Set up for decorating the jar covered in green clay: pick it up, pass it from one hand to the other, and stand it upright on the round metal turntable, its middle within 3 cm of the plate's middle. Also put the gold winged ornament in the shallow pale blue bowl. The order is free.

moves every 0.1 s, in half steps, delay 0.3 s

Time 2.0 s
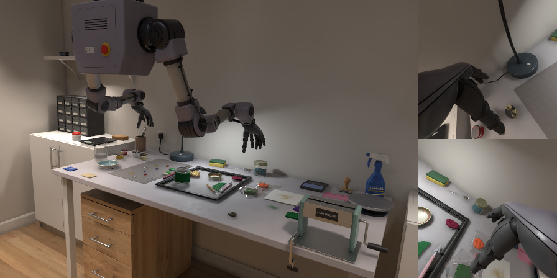C511 R552583634500600500555500584096t515488623i526605624m505606625r484606622l460602603e485545554 L400578749500600500445500416096t515512623i526395624m505394625r484394622l460398603e361535653

hold
R500504500 L500504500
R500518500e500518500 L500518500e500518500
R500534500e500536500 L500534500e500536500
R498548499e500544500 L500548500e500544500
R500550500e498542499 L500550500e503542499
R500546500e498540499 L500546500e501540498
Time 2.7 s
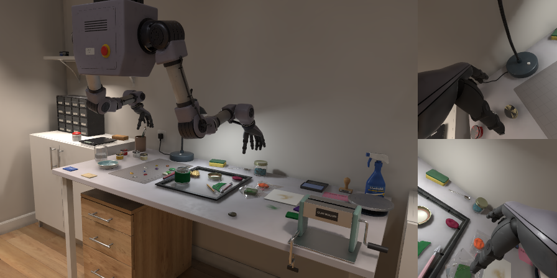C511 R552586634500600500555500584096t515488623i526605624m505606625r484606622l460602603e485546554 L400581749500600500445500416096t515512623i526395624m505394625r484394622l460398603e362536653

R500540500e500540500 L500540500e500540500
R500540500e500540500 L500540500e500540500
R500538500e500540500 L500536500e500540500
R500528500e503540499 L500526500e497538501
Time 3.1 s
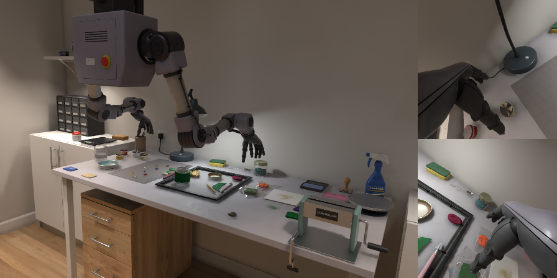C511 R552596634500600500555500584096t515488623i526605624m505606625r484606622l460602603e485555554 L400591749500600500445500416096t515512623i526395624m505394625r484394622l460398603e362545653

L500512500
hold
hold
hold
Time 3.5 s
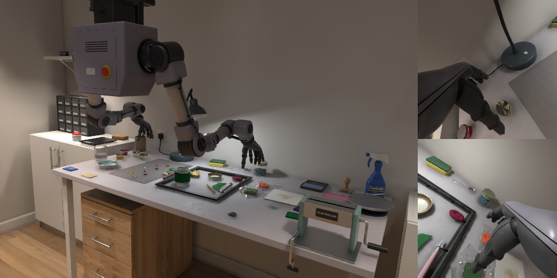C511 R552603634500600500555500584096t515488623i526605624m505606625r484606622l460602603e485564554 L400598749500600500445500416096t515512623i526395624m505394625r484394622l460398603e362554653

hold
hold
Lm500508500r500502500
Lm500530494r502525500l502510504
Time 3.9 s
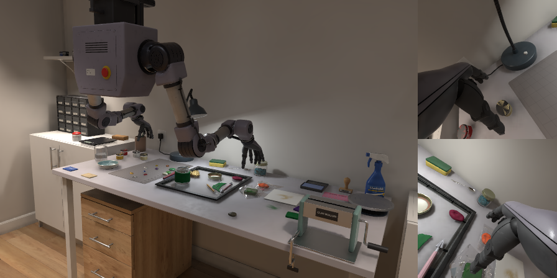C511 R552603634500600500555500584096t515488623i526605624m505606625r484606622l460602603e485564554 L400598749500600500445500416096t515512623i526395624m505394625r484394622l460398603e361555653

Lm500553474r505555484l508539504
Li500501500m500551453r504559458l512561482
Lm500530457r502538446l510551455
Lr500511464l504524457
Li500499500r500501485
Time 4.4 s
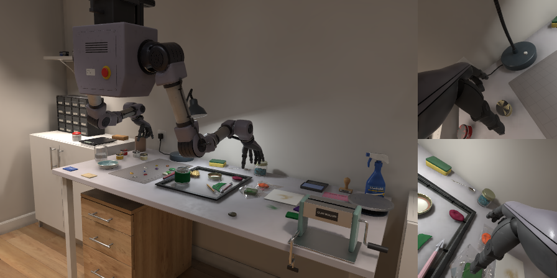C511 R552603634500600500555500584096t515488623i526605624m505606625r484606622l460602603e485565554 L400598749500600500445500416081t515512623i526395624m505438610r488436615l466425609e361555653

Lr500500495l500500493
L501502498500498500500t500498500i499507501m500500499r500501497l500500496
L503510490500488500500t500495501
L507518481500476500500t500492501i499507500
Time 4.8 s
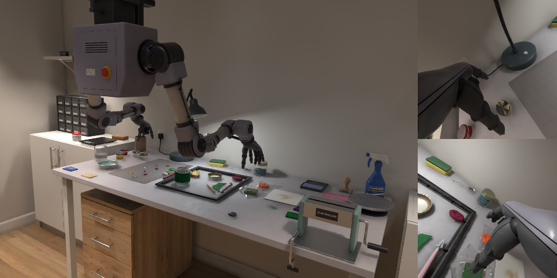C511 R552603634500600500555500584096t515488623i526605624m505606625r484606622l460602603e485565554 L400598749500600500445500416072t515512623i526395624m505456575r489459568l473463563e361555653

L510528468500464500500t500492501i500505500
L512534461500454500500t500492501i500506501l500500499
L511534455500448500500t500485501i499514501m500500497r500499498l500500498
L510534452499446502500t500498500i500502500m500501500r500499500l500499500
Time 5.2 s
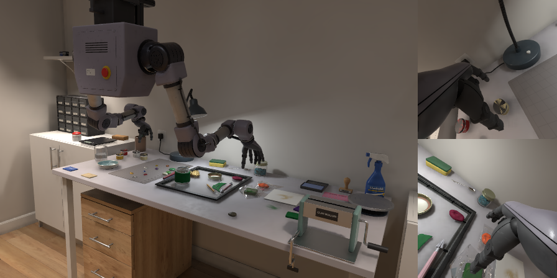C511 R552603634500600500555500584096t515488623i526605624m505606625r484606622l460602603e485565554 L401600747500600500456500410061t515506624i525403625m505456574r489460566l473463560e363556650

L511534448499444502500t500503499i500496499m500500501r500500501l500500501
L508532449499444502500l500500501
L506530448500444500500t500503500
L506530448499444502500i500499500
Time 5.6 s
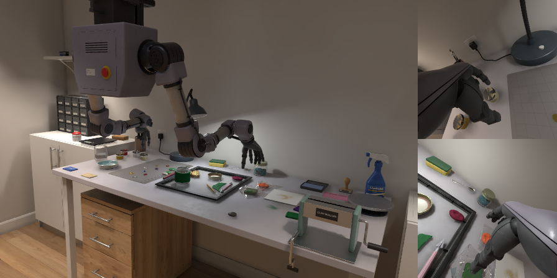C511 R552603634500600500555500584096t515488623i526605624m505606625r484606622l460602603e485565554 L403607737500600500494500400047t515496625i524412626m505457573r489459565l473462559e370562638

L505528445499444502500
L506526448499446502500
L504524451497448501500
L504520458498456499500
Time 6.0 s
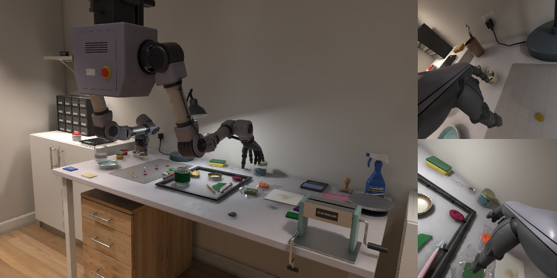C511 R552603634500600500555500584096t515488623i526605624m505606625r484606622l460602603e485565554 L405614725500600499535499406055t515501625i525406625m505456574r489460566l473463560e378565628

L503516469500468500500
L500512477499478502500
L500506488499488502500
hold
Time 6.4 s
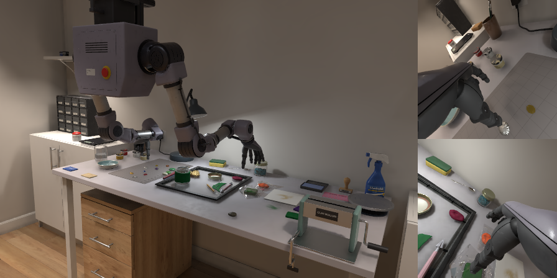C511 R552603634500600500555500584096t515488623i526605624m505606625r484606622l460602603e485565554 L405618715501600499566499425055t515501625i525406626m505456574r489460566l473463560e385565623

hold
hold
B500497499
B500488497
B501476494
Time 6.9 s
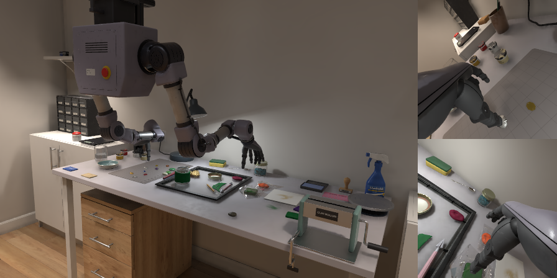C511 R552603634500600500555500584096t515488623i526605624m505606625r484606622l460602603e485565554 L405620713501600499571499430055t515501625i525406626m505456574r489460566l473463560e387565622

B501464492
B501455489
B501448487
B502440486
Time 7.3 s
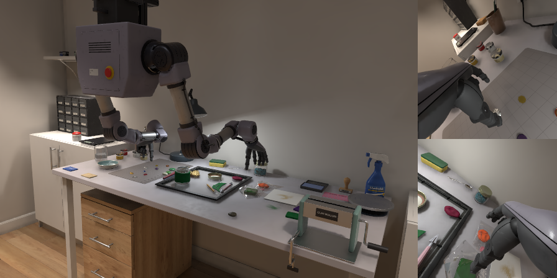C511 R558603628500600500556500583096t515488623i526605624m505606625r484606622l460602603e489565551 L413619710500600499571499429055t515501625i525406626m505456574r489460566l473463560e392565620

B502436485
B502434484
B501435484
B501437485
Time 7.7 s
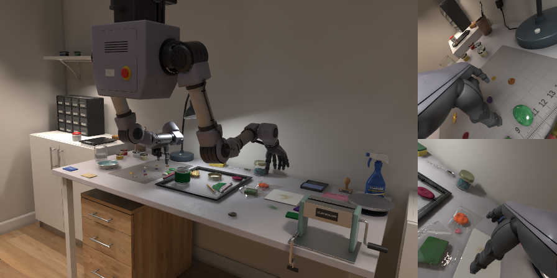C511 R581603610500600500559500581096t515488623i526605624m505606625r484606622l460602603e507565536 L439619697500600499568499426055t515501625i525406626m505456574r489460566l473463560e412565609

L500500500 B501443486
B501450487
B501459490
B501469493
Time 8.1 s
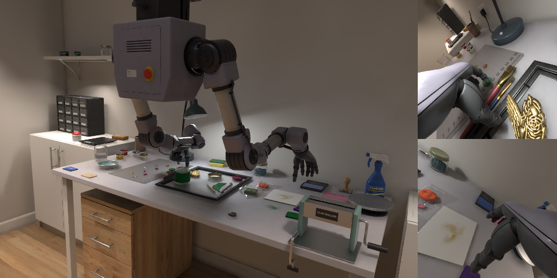C511 R607603586500600500563500578096t515488623i526605624m505606625r484606622l460602603e530565516 L469620680500600499564499423055t515501625i525406626m505456574r489460566l473463560e438565593

B501479495
hold
hold
hold
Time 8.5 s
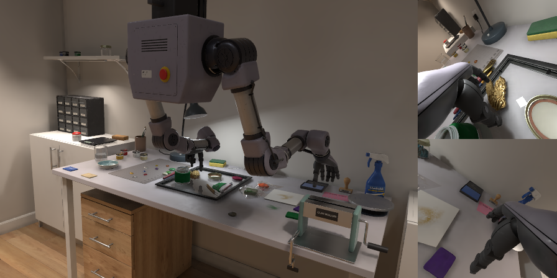C511 R621603572500600500565500576096t515488623i526605624m505606625r484606622l460602603e544565502 L486620669500600499562499422055t515501625i525406626m505456574r489460566l473463560e455565583

hold
hold
hold
hold
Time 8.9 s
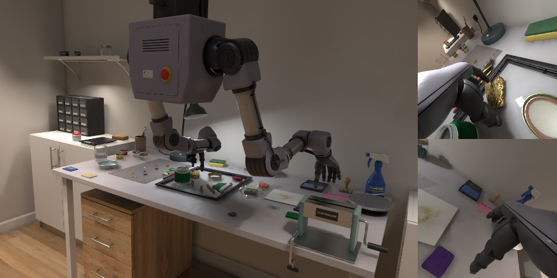C511 R621603572500600500565500576096t515488623i526605624m505606625r484606622l460602603e545565501 L486619669500600499562499421055t515501625i525406626m505456574r489460566l473463560e457565581

hold
L494512513500504500500
L488524523500506500500
L491528518
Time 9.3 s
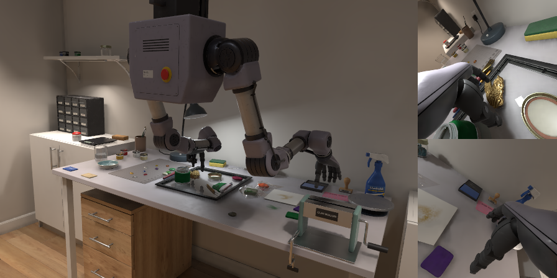C511 R622603571500600500565500576096t515488623i526605624m505606625r484606622l460602603e545565501 L487619669500600499562499421055t515501625i525406626m505456574r489460566l473463560e457565581

L498530508
L500530500
L498526499
hold
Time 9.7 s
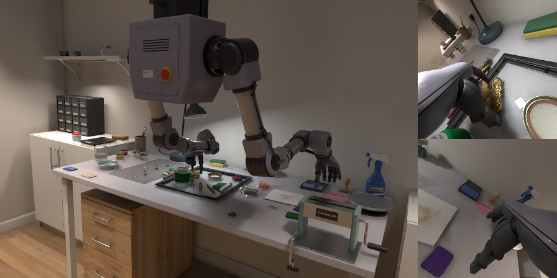C511 R622603571500600500565500576096t515488623i526605624m505606625r484606622l460602603e545565501 L485624672500600499560499420055t515501625i525406626m505456574r489460566l473463560e456564584

L500504500
hold
L500500500498502499500
hold
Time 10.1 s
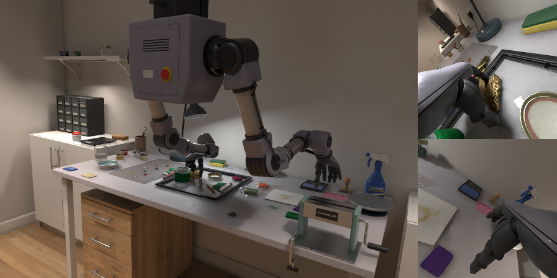C511 R622603571500600500565500576096t515488623i526605624m505606625r484606622l460602603e545565501 L485629672500600499560499420055t515501625i525406626m505456574r489460566l473463560e456564585

L500500500500500500500
hold
hold
L500502500
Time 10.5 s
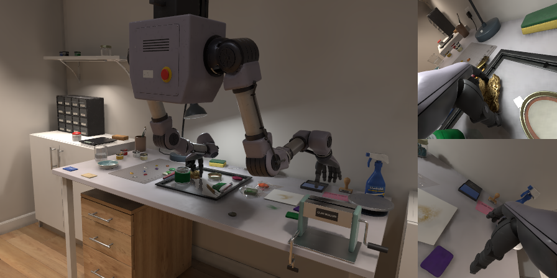C511 R622603571500600500565500576096t515488623i526605624m505606625r484606622l460602603e545565501 L485629672501600498559498419055t515501625i525406626m505456574r489460566l473463560e456564585

L500506500
hold
hold
hold
Lt500498500i500504500
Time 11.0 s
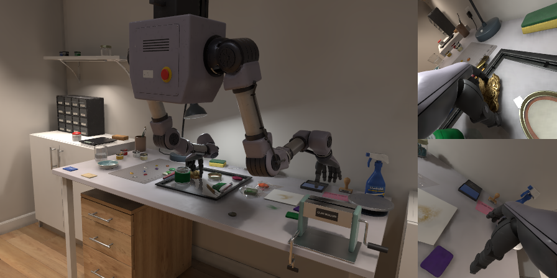C511 R622603571500600500565500576096t515488623i526605624m505606625r484606622l460602603e545565501 L485629672501600499559499419055t515501625i525406626m505456574r489460566l473463560e456564585

L500500500t500496500i499506500
hold
Lt500497499i500506500
Lt500497499i500506500
Lt500501500i500502500
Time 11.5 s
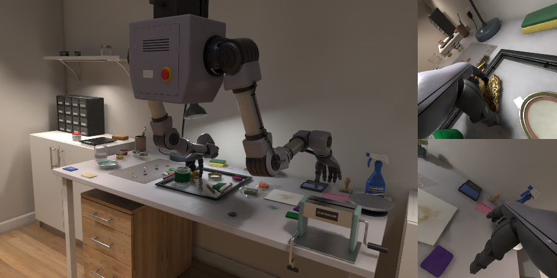C511 R622603571500600500565500576096t515488623i526605624m505606625r484606622l460602603e545565501 L485629672501600499559499419050t515498625i524410625m505456574r489460566l473463560e456564585

Lt500496501i500505501m500500499r500500499l500500499
Lt500492501i499507501m500500497r500500497l500500497
hold
Li499507500m500500497r500500497l500500497
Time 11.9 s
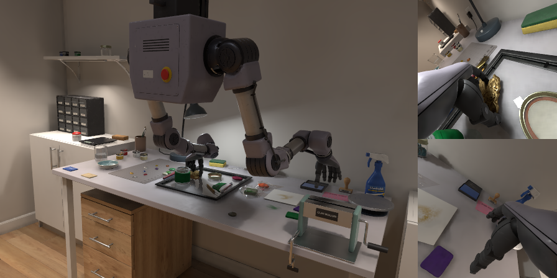C511 R622603571500600500565500576096t515488623i526605624m505606625r484606622l460602603e545565501 L485629672501600499559499419049t515498624i524412625m505456574r489460566l473463560e456564585

Lt501494500m500500497r500500497l500500498
Lm500500497r500500497l500500498
Lm500500497r500500497l500500498
hold
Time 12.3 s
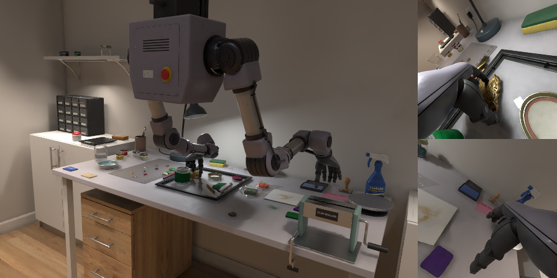C511 R622603571500600500565500576096t515488623i526605624m505606625r484606622l460602603e545565501 L485629673501600499559499419046t514495625i524413626m505456571r489460563l473463556e456564585

Lm500500497r500499498l500499498
hold
L501500498
L501488498m500499498r500499499l500499499
L497472501
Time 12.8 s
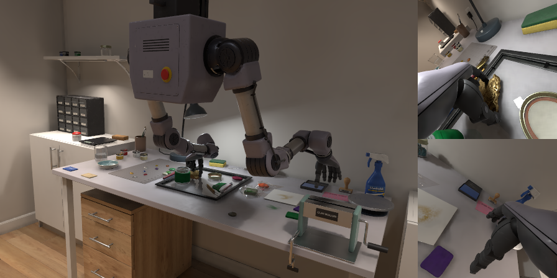C511 R622603571500600500565500576096t515488623i526605624m505606625r484606622l460602603e545565501 L485629673501600499559499419046t515495625i524413626m505456566r488459559l473462553e456564585

L484456507500504500500
L466450514500508500500
L430458523500512500500
L401474531500514500500
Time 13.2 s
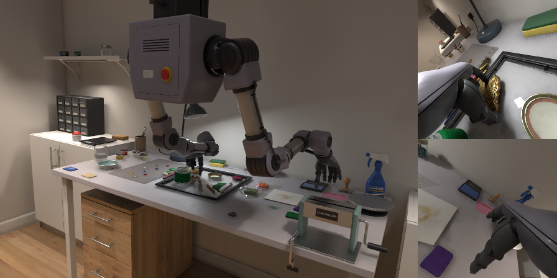C511 R622603571500600500565500576096t515488623i526605624m505606625r484606622l460602603e545565501 L485625672501600499559499419046t515495624i524413626m505455564r488458558l472461552e456564585

L383486532498514499500
L380490528498510499500
L381494524497504501500
L379496522496500500500
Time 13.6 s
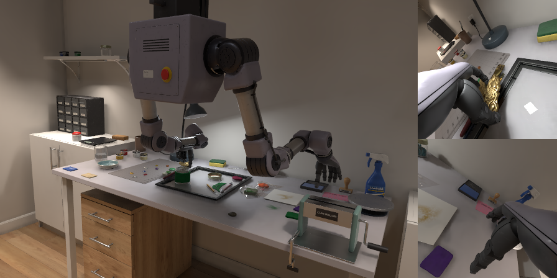C511 R622603571500600500565500576096t515488623i526605624m505606625r484606622l460602603e545565501 L468617678501600499551498414046t515495624i524413626m505455564r488458558l472461552e443566586

L380498521497500498500
L380498521
L375498520498500499500
L375496520497500498500
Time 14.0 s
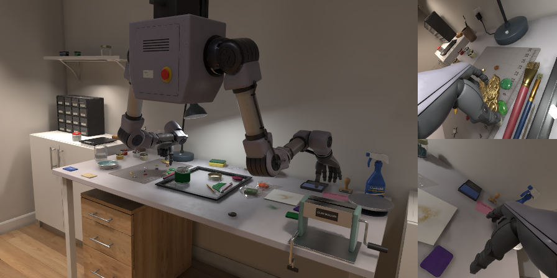C511 R622603571500600500565500576096t515488623i526605624m505606625r484606622l460602603e545565501 L442616683501600496549496413046t515495624i524413626m505455564r488458558l472461552e417563591

L378498520497500498500
L378498520496500500500
L375498520
L375498520498500499500
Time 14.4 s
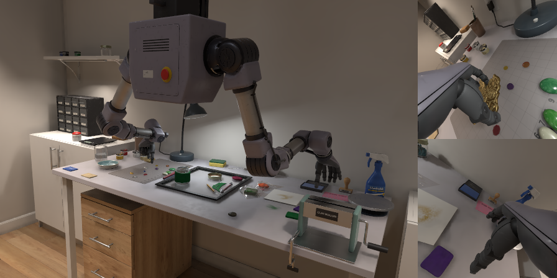C511 R622603571500600500565500576096t515488623i526605624m505606625r484606622l460602603e545565501 L416616688503600494548493413046t515495624i524413626m505455564r488458558l472461552e392552596

L381498519497500498500
L381498519
L387498520498500499500
L399498516498500499500
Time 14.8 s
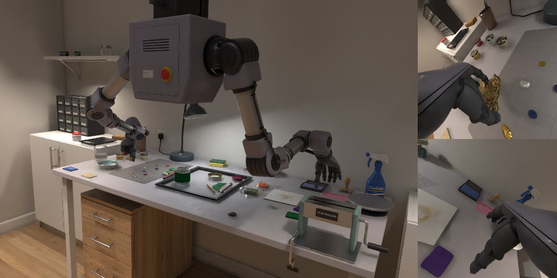C511 R622603571500600500565500576096t515488623i526605624m505606625r484606622l460602603e545565501 L389616693504600491548491413046t515495624i524413626m505455564r488458558l472461552e376536601

L424498513
L451498508499500502500
L474500505
L490500501
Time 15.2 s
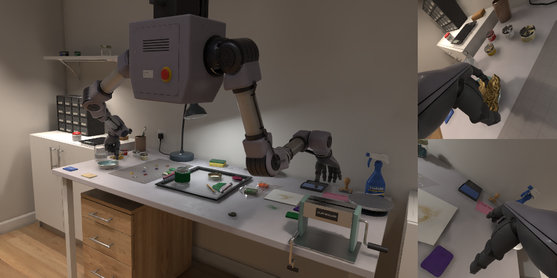C511 R622603571500600500565500576096t515488623i526605624m505606625r484606622l460602603e545565501 L366616697505599489548488413046t515495624i524413626m505455564r488458558l472461552e372527606

hold
hold
L490514501
L479526499
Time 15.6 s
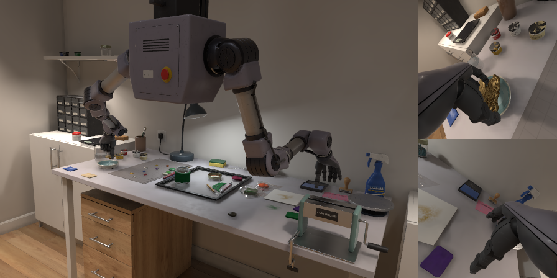C511 R622603571500600500565500576096t515488623i526605624m505606625r484606622l460602603e545565501 L361615697504599489548488413046t515495624i524413626m505455564r488458558l472461552e373526608

L482532499
L488528500
L496526500
L498520499
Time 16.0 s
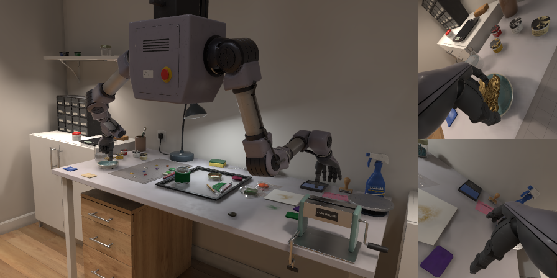C511 R622603571500600500565500576096t515488623i526605624m505606625r484606622l460602603e545565501 L359619697504599489548488413046t515495624i524413626m505455564r488458558l472461552e375529608

L500512500
hold
hold
hold
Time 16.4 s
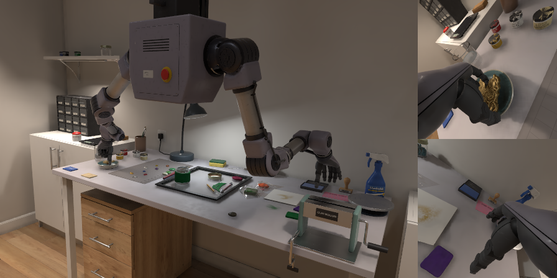C511 R622603571500600500565500576096t515488623i526605624m505606625r484606622l460602603e545565501 L358624697504599489548488413046t515495624i524413626m505455564r488458558l472461552e381535609

Lt501495500i499505500
L500498500t500498500i500502500
Lt500501500i500499500
hold
Lt500501500i500499500
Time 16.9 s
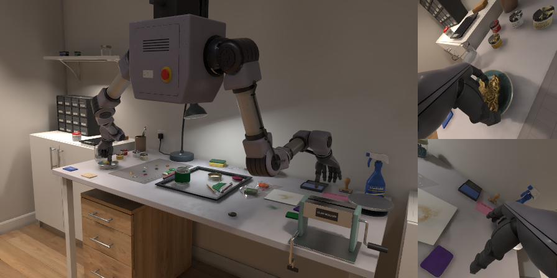C511 R622603571500600500565500576096t515488623i526605624m505606625r484606622l460602603e545565501 L358624698504599489548488413046t515495624i524413626m505455564r488458558l472461552e381535609

Lt500501500i500499500
L500500500501502498500t500503500i500497500
Lt500507500i501491500m500501503r500501502l500501502
L500500500500500500500t500510500i501487499m500501506r500501505l500501504
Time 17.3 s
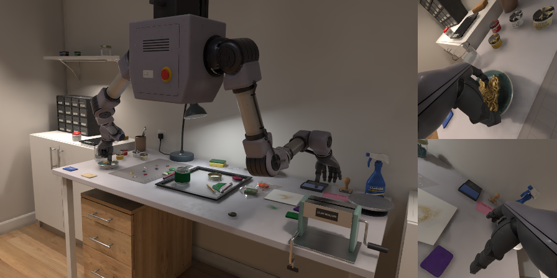C511 R622603571500600500565500576096t515488623i526605624m505606625r484606622l460602603e545565501 L358624697504599489548488413048t515497624i524412626m505455564r488458558l472461552e381535609

L500500500t500509499i501486498m500501507r500501506l500501505
Lt501505500i501490498m500500506r500501505l500501505
Lt501500500i501495499m500500504r500501503
L500486500t500502499r500500502
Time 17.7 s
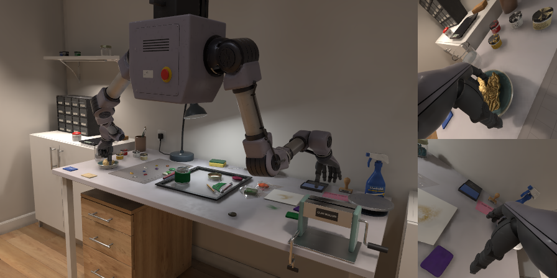C511 R622603571500600500565500576096t515488623i526605624m505606625r484606622l460602603e545565501 L358624698505599489547488413062t514506624i525400625m505456568r489459561l473462555e381535609

L500468500t500503499i500501500l500500501
L503446499498502499500i500502501m500500501r500500501
L516430496499506495500
L549442485499516486500
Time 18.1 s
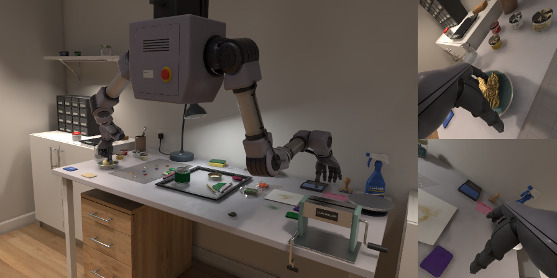C511 R622603571500600500565500576096t515488623i526605624m505606625r484606622l460602603e545565501 L358622697505599489547489413070t515509624i526393624m505456573r489460565l473463559e380534609

L586468470497530477500
L607494459495538469500
L612508458495540466500
L610512461496540467500
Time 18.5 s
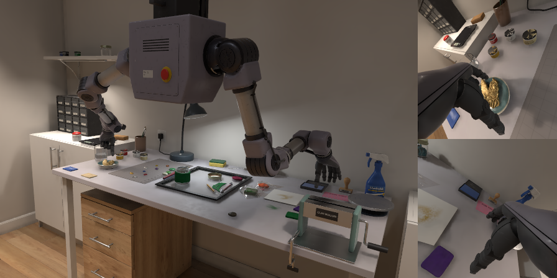C511 R622603571500600500565500576096t515488623i526605624m505606625r484606622l460602603e545564501 L365610695509599488539486409071t515512623i526395625m505457574r489460566l473463559e367517608

L610512461498540468500
L610512461498540468500
L609512463496542467500
L616512463496542467500
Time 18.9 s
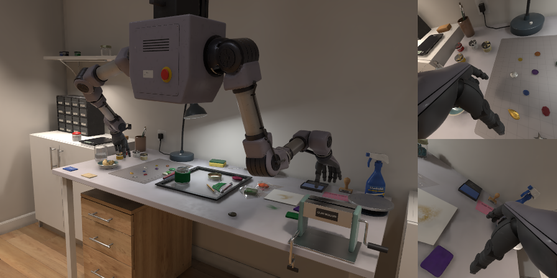C511 R622603571500600500565500576096t515488623i526605624m505606625r484606622l460602603e545565501 L389612686527594480506478403071t515512623i526395625m505457574r489460566l473463559e364507610

L618512464497542466500
L615512464499542467500
L615512464499542467500
L615514464498542468500
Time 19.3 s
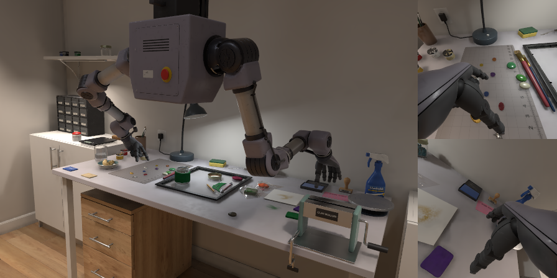C511 R622603571500600500565500576096t515488623i526605624m505606625r484606622l460602603e545565501 L413614677539586468472478407071t515512623i526395625m505457574r489460566l473463559e367514610

L615514464496540467500
L610512466497538470500
L599510469498536473500
L576508476499528478500
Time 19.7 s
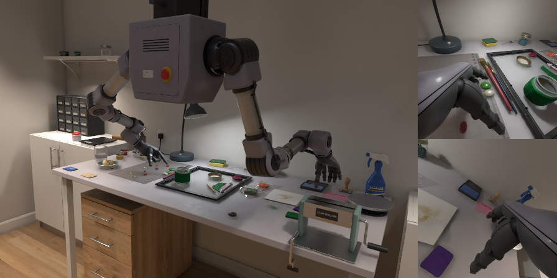C511 R622603571500600500565500576096t515488623i526605624m505606625r484606622l460602603e545565501 L437617668546575453440487421071t515512623i526395625m505457574r489460566l473463559e376532607

L557506483499520486500
L529504492500510493500
L511502497499504497500
L500500500
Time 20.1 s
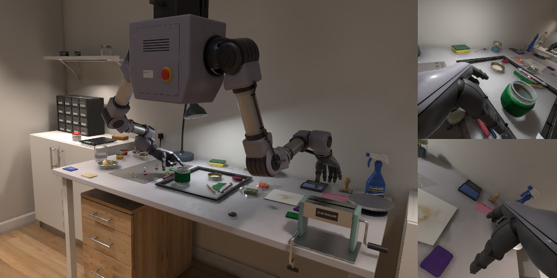C511 R622603571500600500565500576096t515488623i526605624m505606625r484606622l460602603e545565501 L457619661547565440422499437071t515512623i526395625m505457574r489460566l473463559e394546609

hold
hold
hold
hold
L497500501
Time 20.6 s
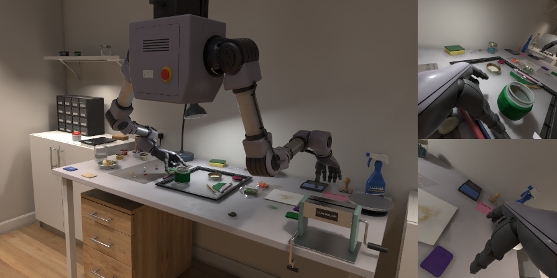C511 R622603571500600500565500576096t515488623i526605624m505606625r484606622l460602603e545565501 L459619660546564439420500440071t515512623i526395625m505457574r489460566l473463559e398548609

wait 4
Lm500500507
Lm500493526
Lm500469545
Li500499500m500444542
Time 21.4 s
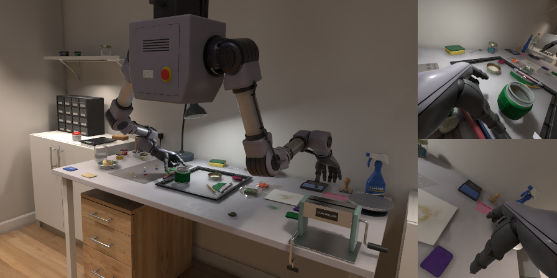C511 R622603571500600500565500576096t515488623i526605624m505606625r484606622l460602603e545565501 L459619660546564439420500440071t515512623i526395625m505457574r489460566l473463559e398548610

Lm500450523
Lm500469505
Lm500486500
hold
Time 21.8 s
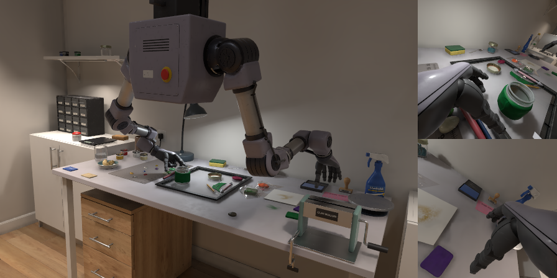C511 R622603571500600500565500576096t515488623i526605624m505606625r484606622l460602603e545565501 L459619660546564439420500440092t515512623i526395624m505416625r489460566l473463559e398548610

L502502497m500496500
L509508482
L517516464
L526520450
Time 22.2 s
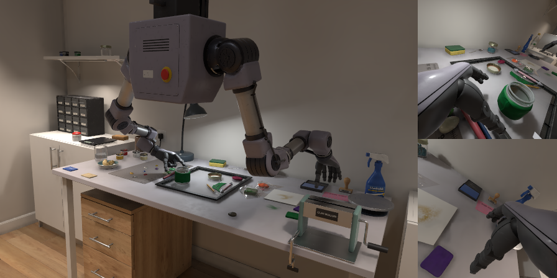C511 R622603571500600500565500576096t515488623i526605624m505606625r484606622l460602603e545565501 L459619660546564439420500440096t515512623i526396625m505395626r489460566l473463559e398548610

L530520446
L530516455
L526510464
L521506473
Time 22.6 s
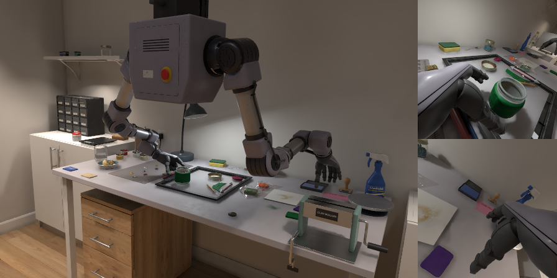C511 R622603571500600500565500576096t515488623i526605624m505606625r484606622l460602603e545565501 L463622652546564439420500440096t515512623i526396625m505394626r489460566l473463559e396550605

L515506479
L509504489
hold
L500500500
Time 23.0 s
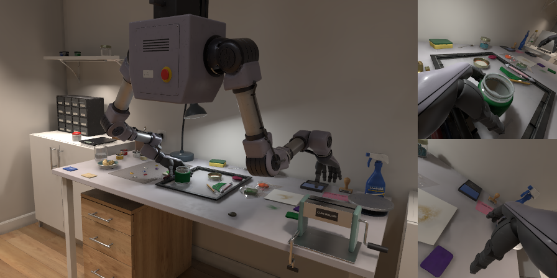C511 R622603571500600500565500576096t515488623i526605624m505606625r484606622l460602603e545565501 L468625644546564439420500440096t515512623i526396625m505394626r489460566l473463559e396553598

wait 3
Lt500494502i500502501m500502500
L501502498t500491502i499505501m500505500
Lt500492501
Li500504500m500504500
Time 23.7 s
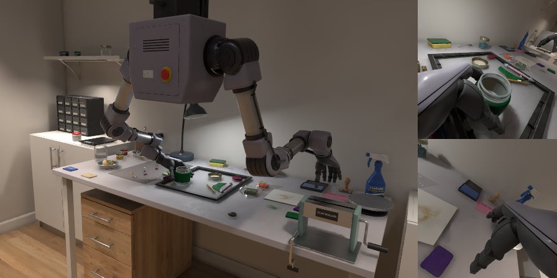C511 R622603571500600500565500576096t515488623i526605624m505606625r484606622l460602603e545565501 L469625643546564439420500440096t515512623i526396625m505394626r489460566l473463559e396554597

Lt500498500i500504500m500504500
Lt500497500m500504500
Lt500496500i500504500m500504500
Lm500505500
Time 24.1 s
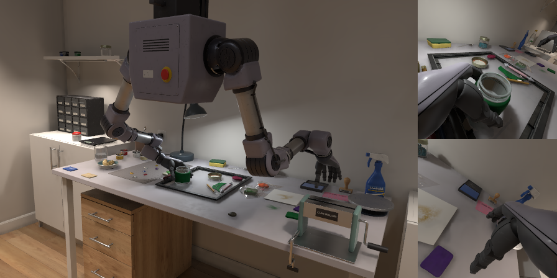C511 R622603571500600500565500576096t515488623i526605624m505606625r484606622l460602603e545565501 L469625643546564439420500440088t515503625i525401626m505399626r489460566l473463559e396554597

Lt500497500i500503500m500505500
Lt500501500i500503500m500505500
Li500499500m500505500
Lt499500500m500500499
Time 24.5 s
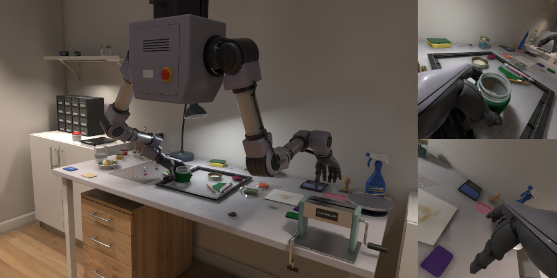C511 R622603571500600500565500576096t515488623i526605624m505606625r484606622l460602603e545565501 L469625643546564439420500440080t515499625i525406626m505404625r489460566l473463559e396554597

Lt500488501i500504501m500504500r500500499l500500499
Lt501476500i499511501m500510500r500500497l500500497
Lt501469498i499515500m500515499
Lr500500497
Lm500515498r500500497l500500498
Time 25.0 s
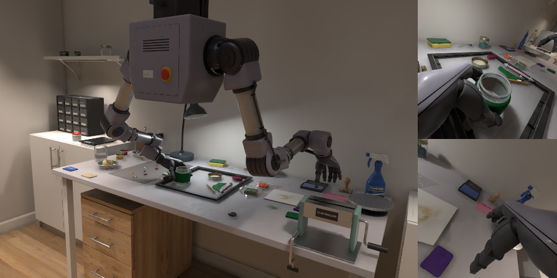C511 R622603571500600500565500576096t515488623i526605624m505606625r484606622l460602603e545565501 L469625643546564439420500440077t515499625i525407626m505408625r489460566l473463559e396554597

Ll500500498
R497496512502500501500 L500490500r500500497l500500498
R489488533504502505500 L500474500r500499497l500499498
R481478559505504510500 L503450502
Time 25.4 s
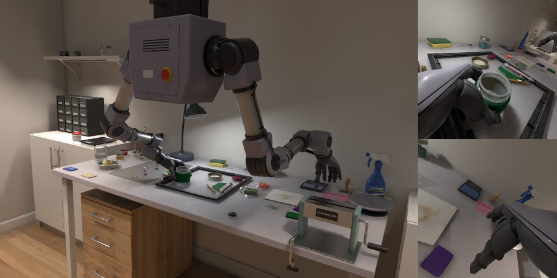C511 R622603571500600500565500576096t515488623i526605624m505606625r484606622l460602603e545565501 L469625643546564439420500440073t515497625i525409626m505408625r489460562l473463556e396554597

R475470583508506514500 L512428503t503471497r500499498l500499498
R470464599510506515500 L540428503498498499500
R467460604511506516500 L579442501498494499500r500499498l500499498
R467458609511506516500 L611462502498492499500
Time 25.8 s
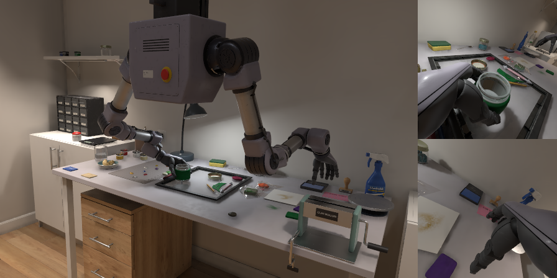C511 R620601578496600503566501575096t515488623i526605624m505606625r484606622l460602603e545564507 L469620643546565439420500440073t514497625i524409626m505409625r488459558l473462554e392551597

R469460610511506516500 L624480500497492501500
R468460611511506516500 L624490503499492502500
R466460610511506516500 L624492503499492502500
R468462602511506516500 L622492504499492502500
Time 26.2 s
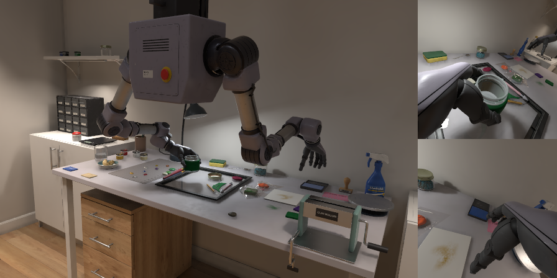C511 R612593601484598511569503572096t515488623i526605624m505606625r484606622l460602603e543559526 L484607643548564440422499437073t515497624i524410626m505409625r488458556l472461551e395554595

R468466595511506516500 L623494502499492502500
R476470579509506512500 L624494500499492502500
R482478557506504509500 L623492502499492502500
R489488533504502505500 L623492502501492503500
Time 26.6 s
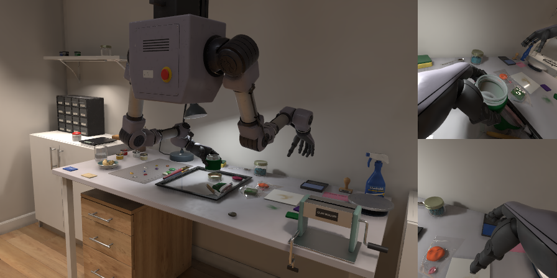C511 R605584625473594520572506569096t515488623i526605624m505606625r484606622l460602603e543550543 L511606643550564442426497433073t515497624i524410626m505409625r488458556l472461551e422565589

R496496514 L624494500501492503500
L624494500499492502500
L623492502500492500500
L624492503502492501500
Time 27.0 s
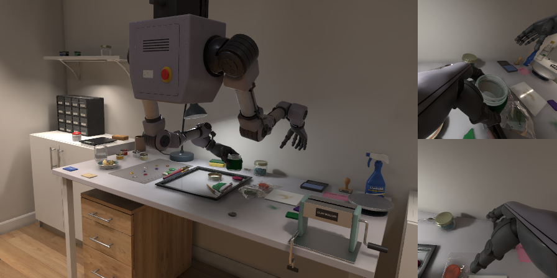C511 R601579638467591525574508567096t515488623i526605624m505606625r484606622l460602603e544544551 L538604643553564444430495429073t515497624i524410626m505409625r488458556l472461551e449565587

L624494503501490503500
L618494502499490502500
L608494503499492502500
L588496504501494503500
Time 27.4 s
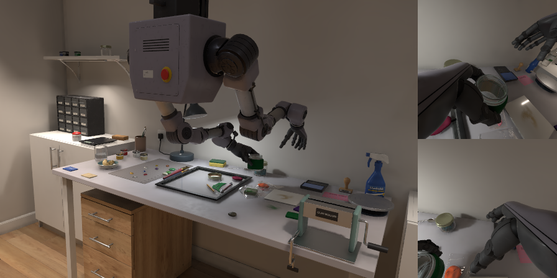C511 R601579639467591525574508567096t515488623i526605624m505606625r484606622l460602603e543544551 L565603643555564446434494425073t515497624i524410626m505409625r488458556l472461551e472557589

L565496504502494501500
L537498504
hold
L501502503
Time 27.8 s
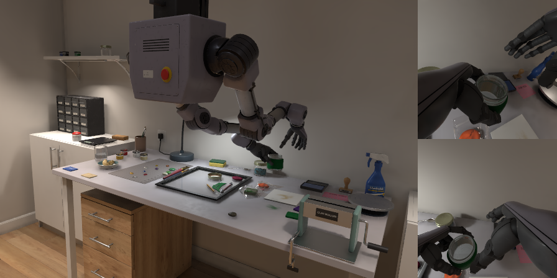C511 R601579638467591525574508567096t515488623i526605624m505606625r484606622l460602603e543544551 L589602643557564448438492422073t515497624i524410626m505409625r488458556l472461551e490542597

hold
hold
hold
hold
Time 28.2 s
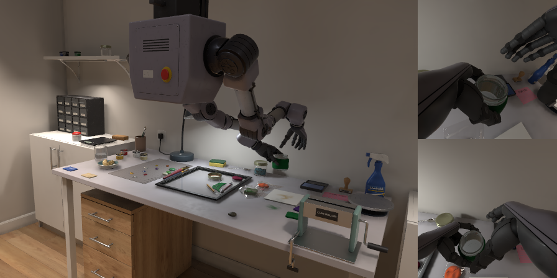C511 R601579638467591525574508567096t515488623i526605624m505606625r484606622l460602603e543544551 L594602643558564449439493421073t515497624i524410626m505409625r488458556l472461551e495534601

R491514506501500498500t500502501i500499501m500498500r500498500l500499501
R483530513503500495500t500505501i500495501m500495500r500495500l501497502
R475544518501500494500t500504501m500495500
R474550519500500496500t500504501i500497500m500495500r500495500
R482544515t500506500i500501499m500495500r500495500l501496502
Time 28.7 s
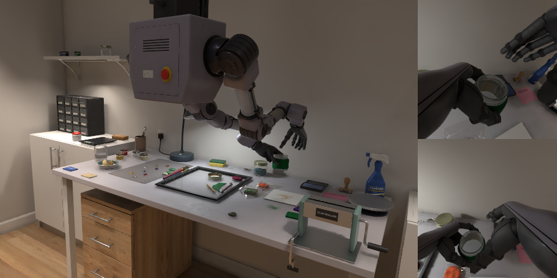C511 R600580639468591526574507567096t515488623i526605625m505606625r484606622l460602603e543544551 L594602643558564449439493421073t515497624i524410626m505409625r488458556l472461551e495534601

R487534511501500498500m500495500r500495500l501496502
R495516504t500504500m500495500r500495500l501496502
R499506502t500505500i500504498m500495500r500495500l501496502
Rt500505500i500504498m500495500r500495500l501496502
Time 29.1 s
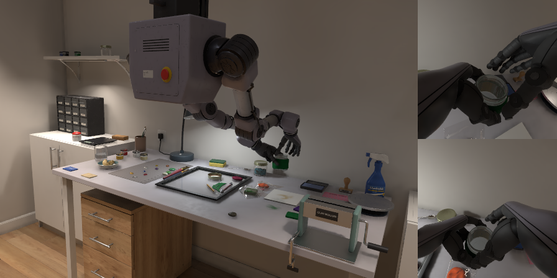C511 R595590643470592526574505567088t515495625i525596627m505599625r485599622l461598606e539544552 L594602643558564450439493421073t515497624i524410626m505409625r488458556l472461551e495534601

Rt500505500i501509498m500495500r500495500l501496501
Rt500505500m500495500r500495500l501496501
Rt500505500m500495500r500495500l501496501
Rm500495500r500495500l501497500
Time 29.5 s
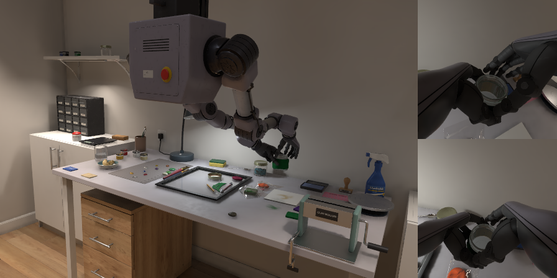C511 R595592643471592526574504567078t515501624i525595627m505593625r485593622l462592608e539544552 L594602643558564449439493421073t515497624i524410626m505409625r488458556l472461551e495534601

Rt500504500m500495500r500495500l500499499
Rt499499500m500495500r500495500l500501499
Rm500495500r500495500l499503498
Rt500506500i500499500m500499500r500505500l498509498
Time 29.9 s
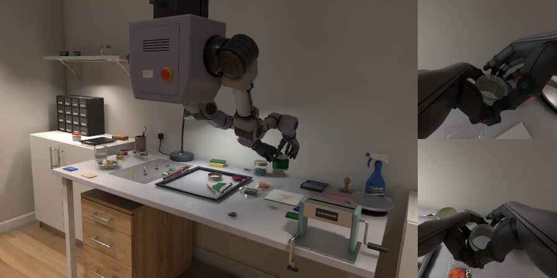C511 R595592643471592526574504567073t516506624i526602626m505587625r486587622l465582611e539544552 L594602643558564449439493421073t515497624i524410626m505409625r488458556l472461551e495534601

Rt501519499i500493502m500496499
Rt502529497i499488503m500493499
Rt501529496i499489502m500491499
Ri500491501m500488498l500501500
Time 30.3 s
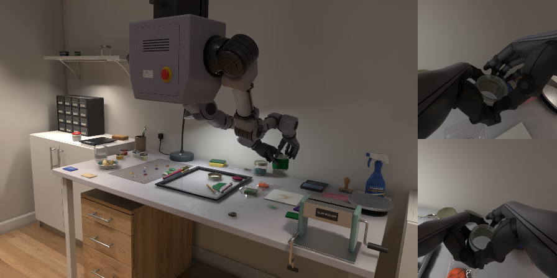C511 R595592643471592526574504567071t515506624i525601626m505584626r486582622l465582611e539544552 L594602643558564449439493421073t515497624i524410626m505409625r488458556l472461551e495534601

Ri500495500m500486497r500499500l500499500
Ri500496500m500485497 L500500500500500500500
Rt501526495i500497500
hold
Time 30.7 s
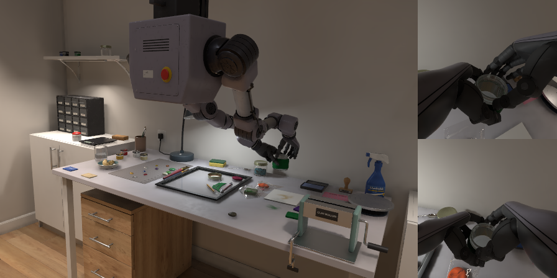C511 R595592643471592526574504568060t515512625i524589629m505587626r486588622l463588609e539545552 L594602644558564449439492421073t515496624i525409626m505408625r488458556l472461551e495534602

hold
Lt500479500i500510501m500512499r500499500l500499500
L499498497t500493500i500503500m500504500r500499500
Lt500501500i500499500m500499500r500501500l500501500
Lr500501500l500501500
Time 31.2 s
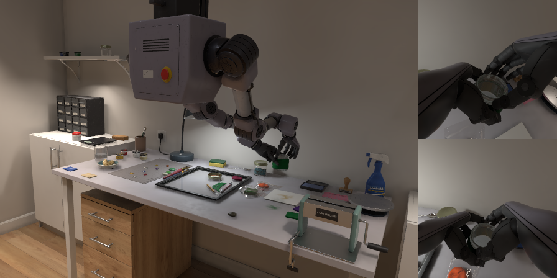C511 R595592643470592526574505568060t515512624i524588628m505587625r486587622l464587609e539545552 L594602644558564449439492421073t515496624i525409626m505408625r488458556l472461551e496533602

L500498500t500501500
Lt500501500i500501500m500501500
Lt500503500i500499500m500499500
Lt500508500i501495500m500495500r500501502l500501502
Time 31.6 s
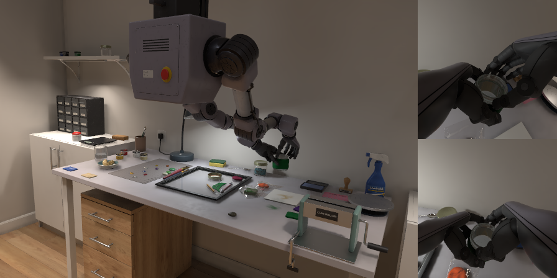C511 R595592643470592526574504568060t515512624i524588628m505587625r486587622l464587609e539545552 L594602643558564449439492421077t515497624i525406625m505405625r488458556l472461551e495534601

Lt500510500i501494501m500490500r500503504l500501505
Lt500511499i501493500m500489500r500502508
Rt502523496i500495500m500482497 L492492509t500507498i501495499m500494500l500501505
L477478523t500504499i500497499r500500506l500500504
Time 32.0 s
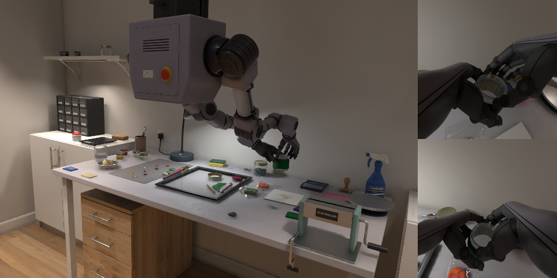C511 R595592643471592526574504567060t514513624i524589628m505588625r486587622l464587609e539545552 L594601643558564449439492421087t515503625i525401625m505401625r488458557l473462552e495535601

L462464540r500500504l500500503
L453456551r500500502
R513498489500504500500 L456458550
R533498473500508500500 L466470540r500500499
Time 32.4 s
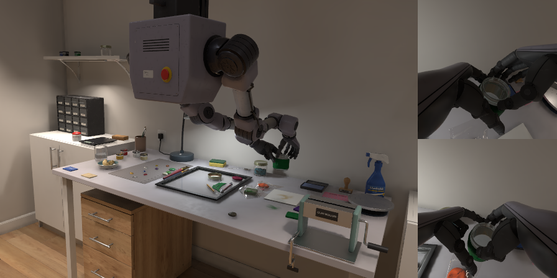C511 R595592643471592526574504567060t515514624i524589628m505588625r486587622l464587609e539544552 L591598647558564449439492421096t515512623i526397625m505393625r489460566l473462559e493538599

R555500452501514498500 L481482524
R572500439503518499500
R587500426503522499500
R592500422500524500500
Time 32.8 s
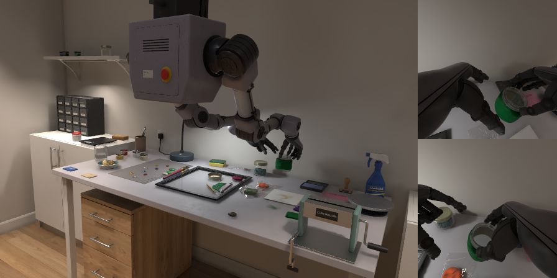C511 R599592639472592528576504564060t515513624i524589628m505588625r486587622l464587609e540546550 L582591656558564450439492421096t515512623i526396625m505393625r489460566l473462559e487543601

R593500420500524500500
R593500420503524499500
R594500419501524498500
R594500422501524498500
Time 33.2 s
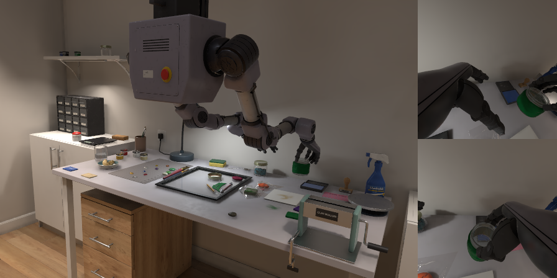C511 R618592624477592533586503551060t515514624i524589628m505588625r486587622l464587609e547550541 L582590657558564449439492421096t515512623i526396625m505393625r489460566l473462559e486543602

R594500422501524498500
R592500422501524498500
R594500419501526498500
R595498420501526498500
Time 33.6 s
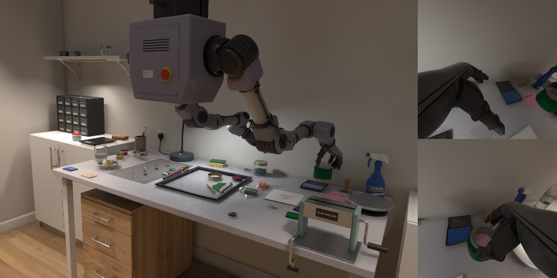C511 R638593606484591538594502535060t515514624i524589628m505588625r486587622l464587609e557552530 L582590657558564449439492421096t515512623i526396625m505393625r489460566l473462559e486543602

R592498422501524498500
R591500424501524498500
R582514430501522498500
R564532445501516498500
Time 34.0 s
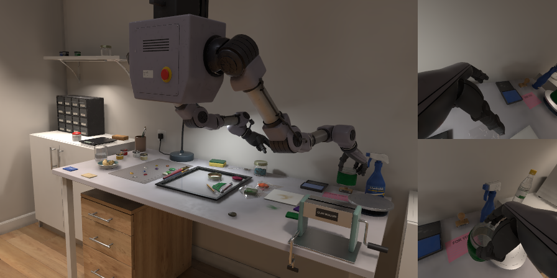C511 R659593589492591541599501517060t515514624i524589628m505588625r486587622l464587609e567549522 L582590657558564449439492421096t515512623i526396625m505393625r489460566l473462559e486543602

R540544466501510498500
R515542486501506498500
R503536499
R499530502
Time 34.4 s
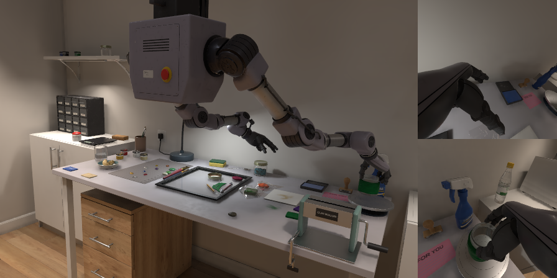C511 R675598574498590543600501503060t515514624i524589628m505588625r486587622l464587609e577543519 L582590657558564449439493421096t515512623i526396625m505393625r489460566l473462559e486543602

R502516501498500499500
R500510500
hold
R494508499
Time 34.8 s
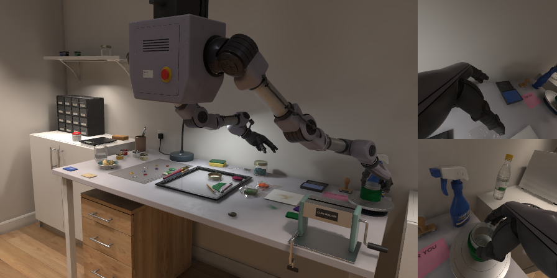C511 R676604574500590543600500501060t515513624i524589628m505588625r486587622l464587609e579539522 L582590657558564449439493421096t515512623i526396625m505393625r489460566l473462559e486543602

hold
Rt501521497m500487498
Rt501510499i500498500m500493499
R494506499t500499500i500501500m500499500
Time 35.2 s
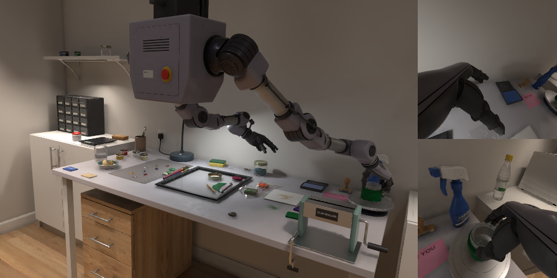C511 R677604574501590543600499501060t515513624i524589628m505588625r486587622l464587609e579539523 L582590657558564449439492421096t515512623i526396625m505393625r489460566l473462559e486543602

Rm500500501r500501500l500501500
Rt500499500m500500501
Ri500501501m500501500r500502500l500501500
Rt500498500m500501500r500503500l500502499
Rt500494500i501506500m500505500r499506500l499505498
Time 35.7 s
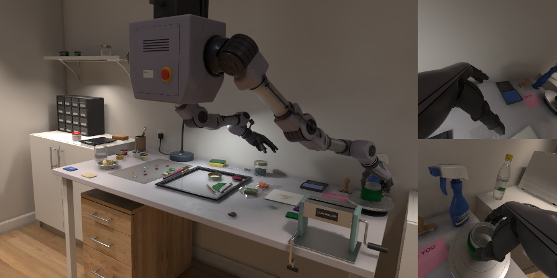C511 R676605574500590543600499501064t515511624i524591628m505590625r486588622l463588609e579539523 L582590657558564449439492421096t515512623i526396625m505393625r489460566l473462559e486543602

Rt500488500i501509498m500509500r499508500l498507497
R501486498t500483500i501510497m500514499r499510500l499506498
R504464493501500498500t500486500i501508498m500509500r499508500l498509496
R506442483i501506498m500503500
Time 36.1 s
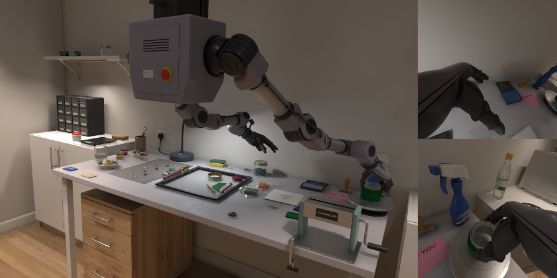C511 R676605574500591543600500501071t515508624i525595627m505593625r485592622l463589609e579539523 L582590657558564449439492421096t515512623i526396625m505393625r489460566l473462559e486543602

R502432473
R500426469
R500432469m500499500
R499444474
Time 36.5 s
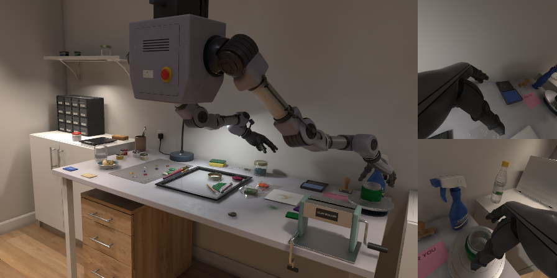C511 R676596571501590543600499501096t515492624i526602625m505603625r484602622l462596606e578542518 L582590657558564449439492421096t515512623i526396625m505393625r489460566l473462559e486543602

R501458479
R501476487
R500492496
R500498500
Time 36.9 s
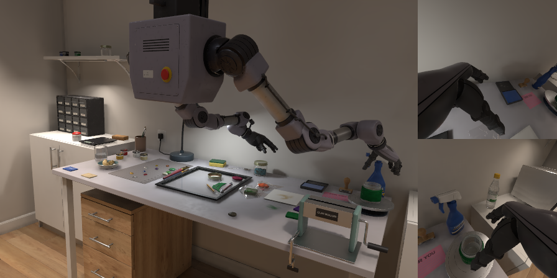C511 R676582565501590543600499501096t515492624i526603625m505602625r484602622l462596606e578545508 L582590657558564449439492421096t515512623i526396625m505393625r489460566l473462559e486543602

hold
hold
Ri500501500
Ri500501500
Ri500499500
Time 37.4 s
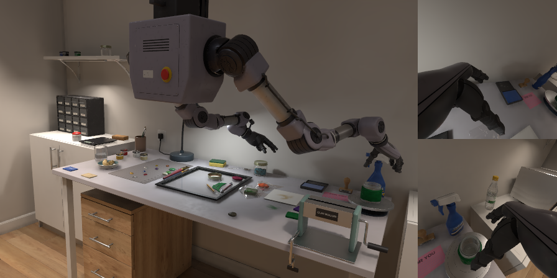C511 R676580564501590543600499501096t515492624i526603625m505602625r484602622l462596606e578545505 L582590657558564449439492421096t515512623i526396625m505393625r489460566l473462559e486543602

Ri500498500
Ri500499500
hold
hold
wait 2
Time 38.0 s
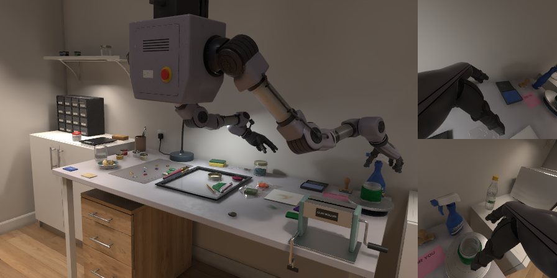C511 R676580564501590543600499501093t515492624i525598627m505602625r484602622l461596606e578545505 L582590657558564449439492421096t515512623i526396625m505393625r489460566l473462559e486543602

hold
hold
hold
hold
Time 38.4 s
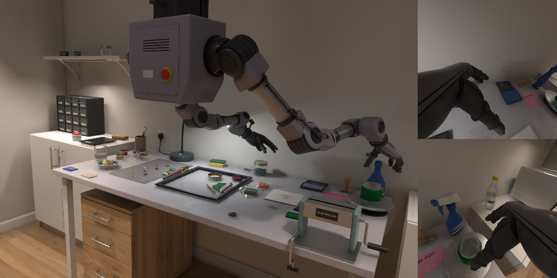C511 R676580564501590543600499501093t515492624i525597627m505602625r484602622l461597606e578545505 L582590657558564449439492421096t515512623i526396625m505393625r489460566l473462559e486543602

hold
hold
hold
hold
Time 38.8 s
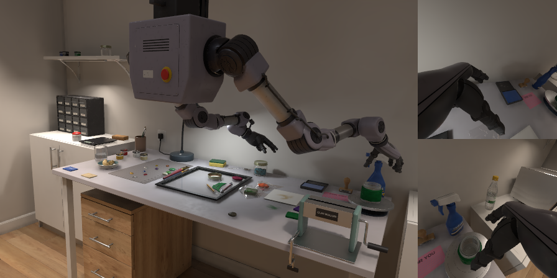C511 R676580564501590543600499501093t515492624i525597627m505602625r484602622l461597606e578545505 L582590657558564449439492421096t515512623i526396625m505393625r489460566l473462559e486543602

done
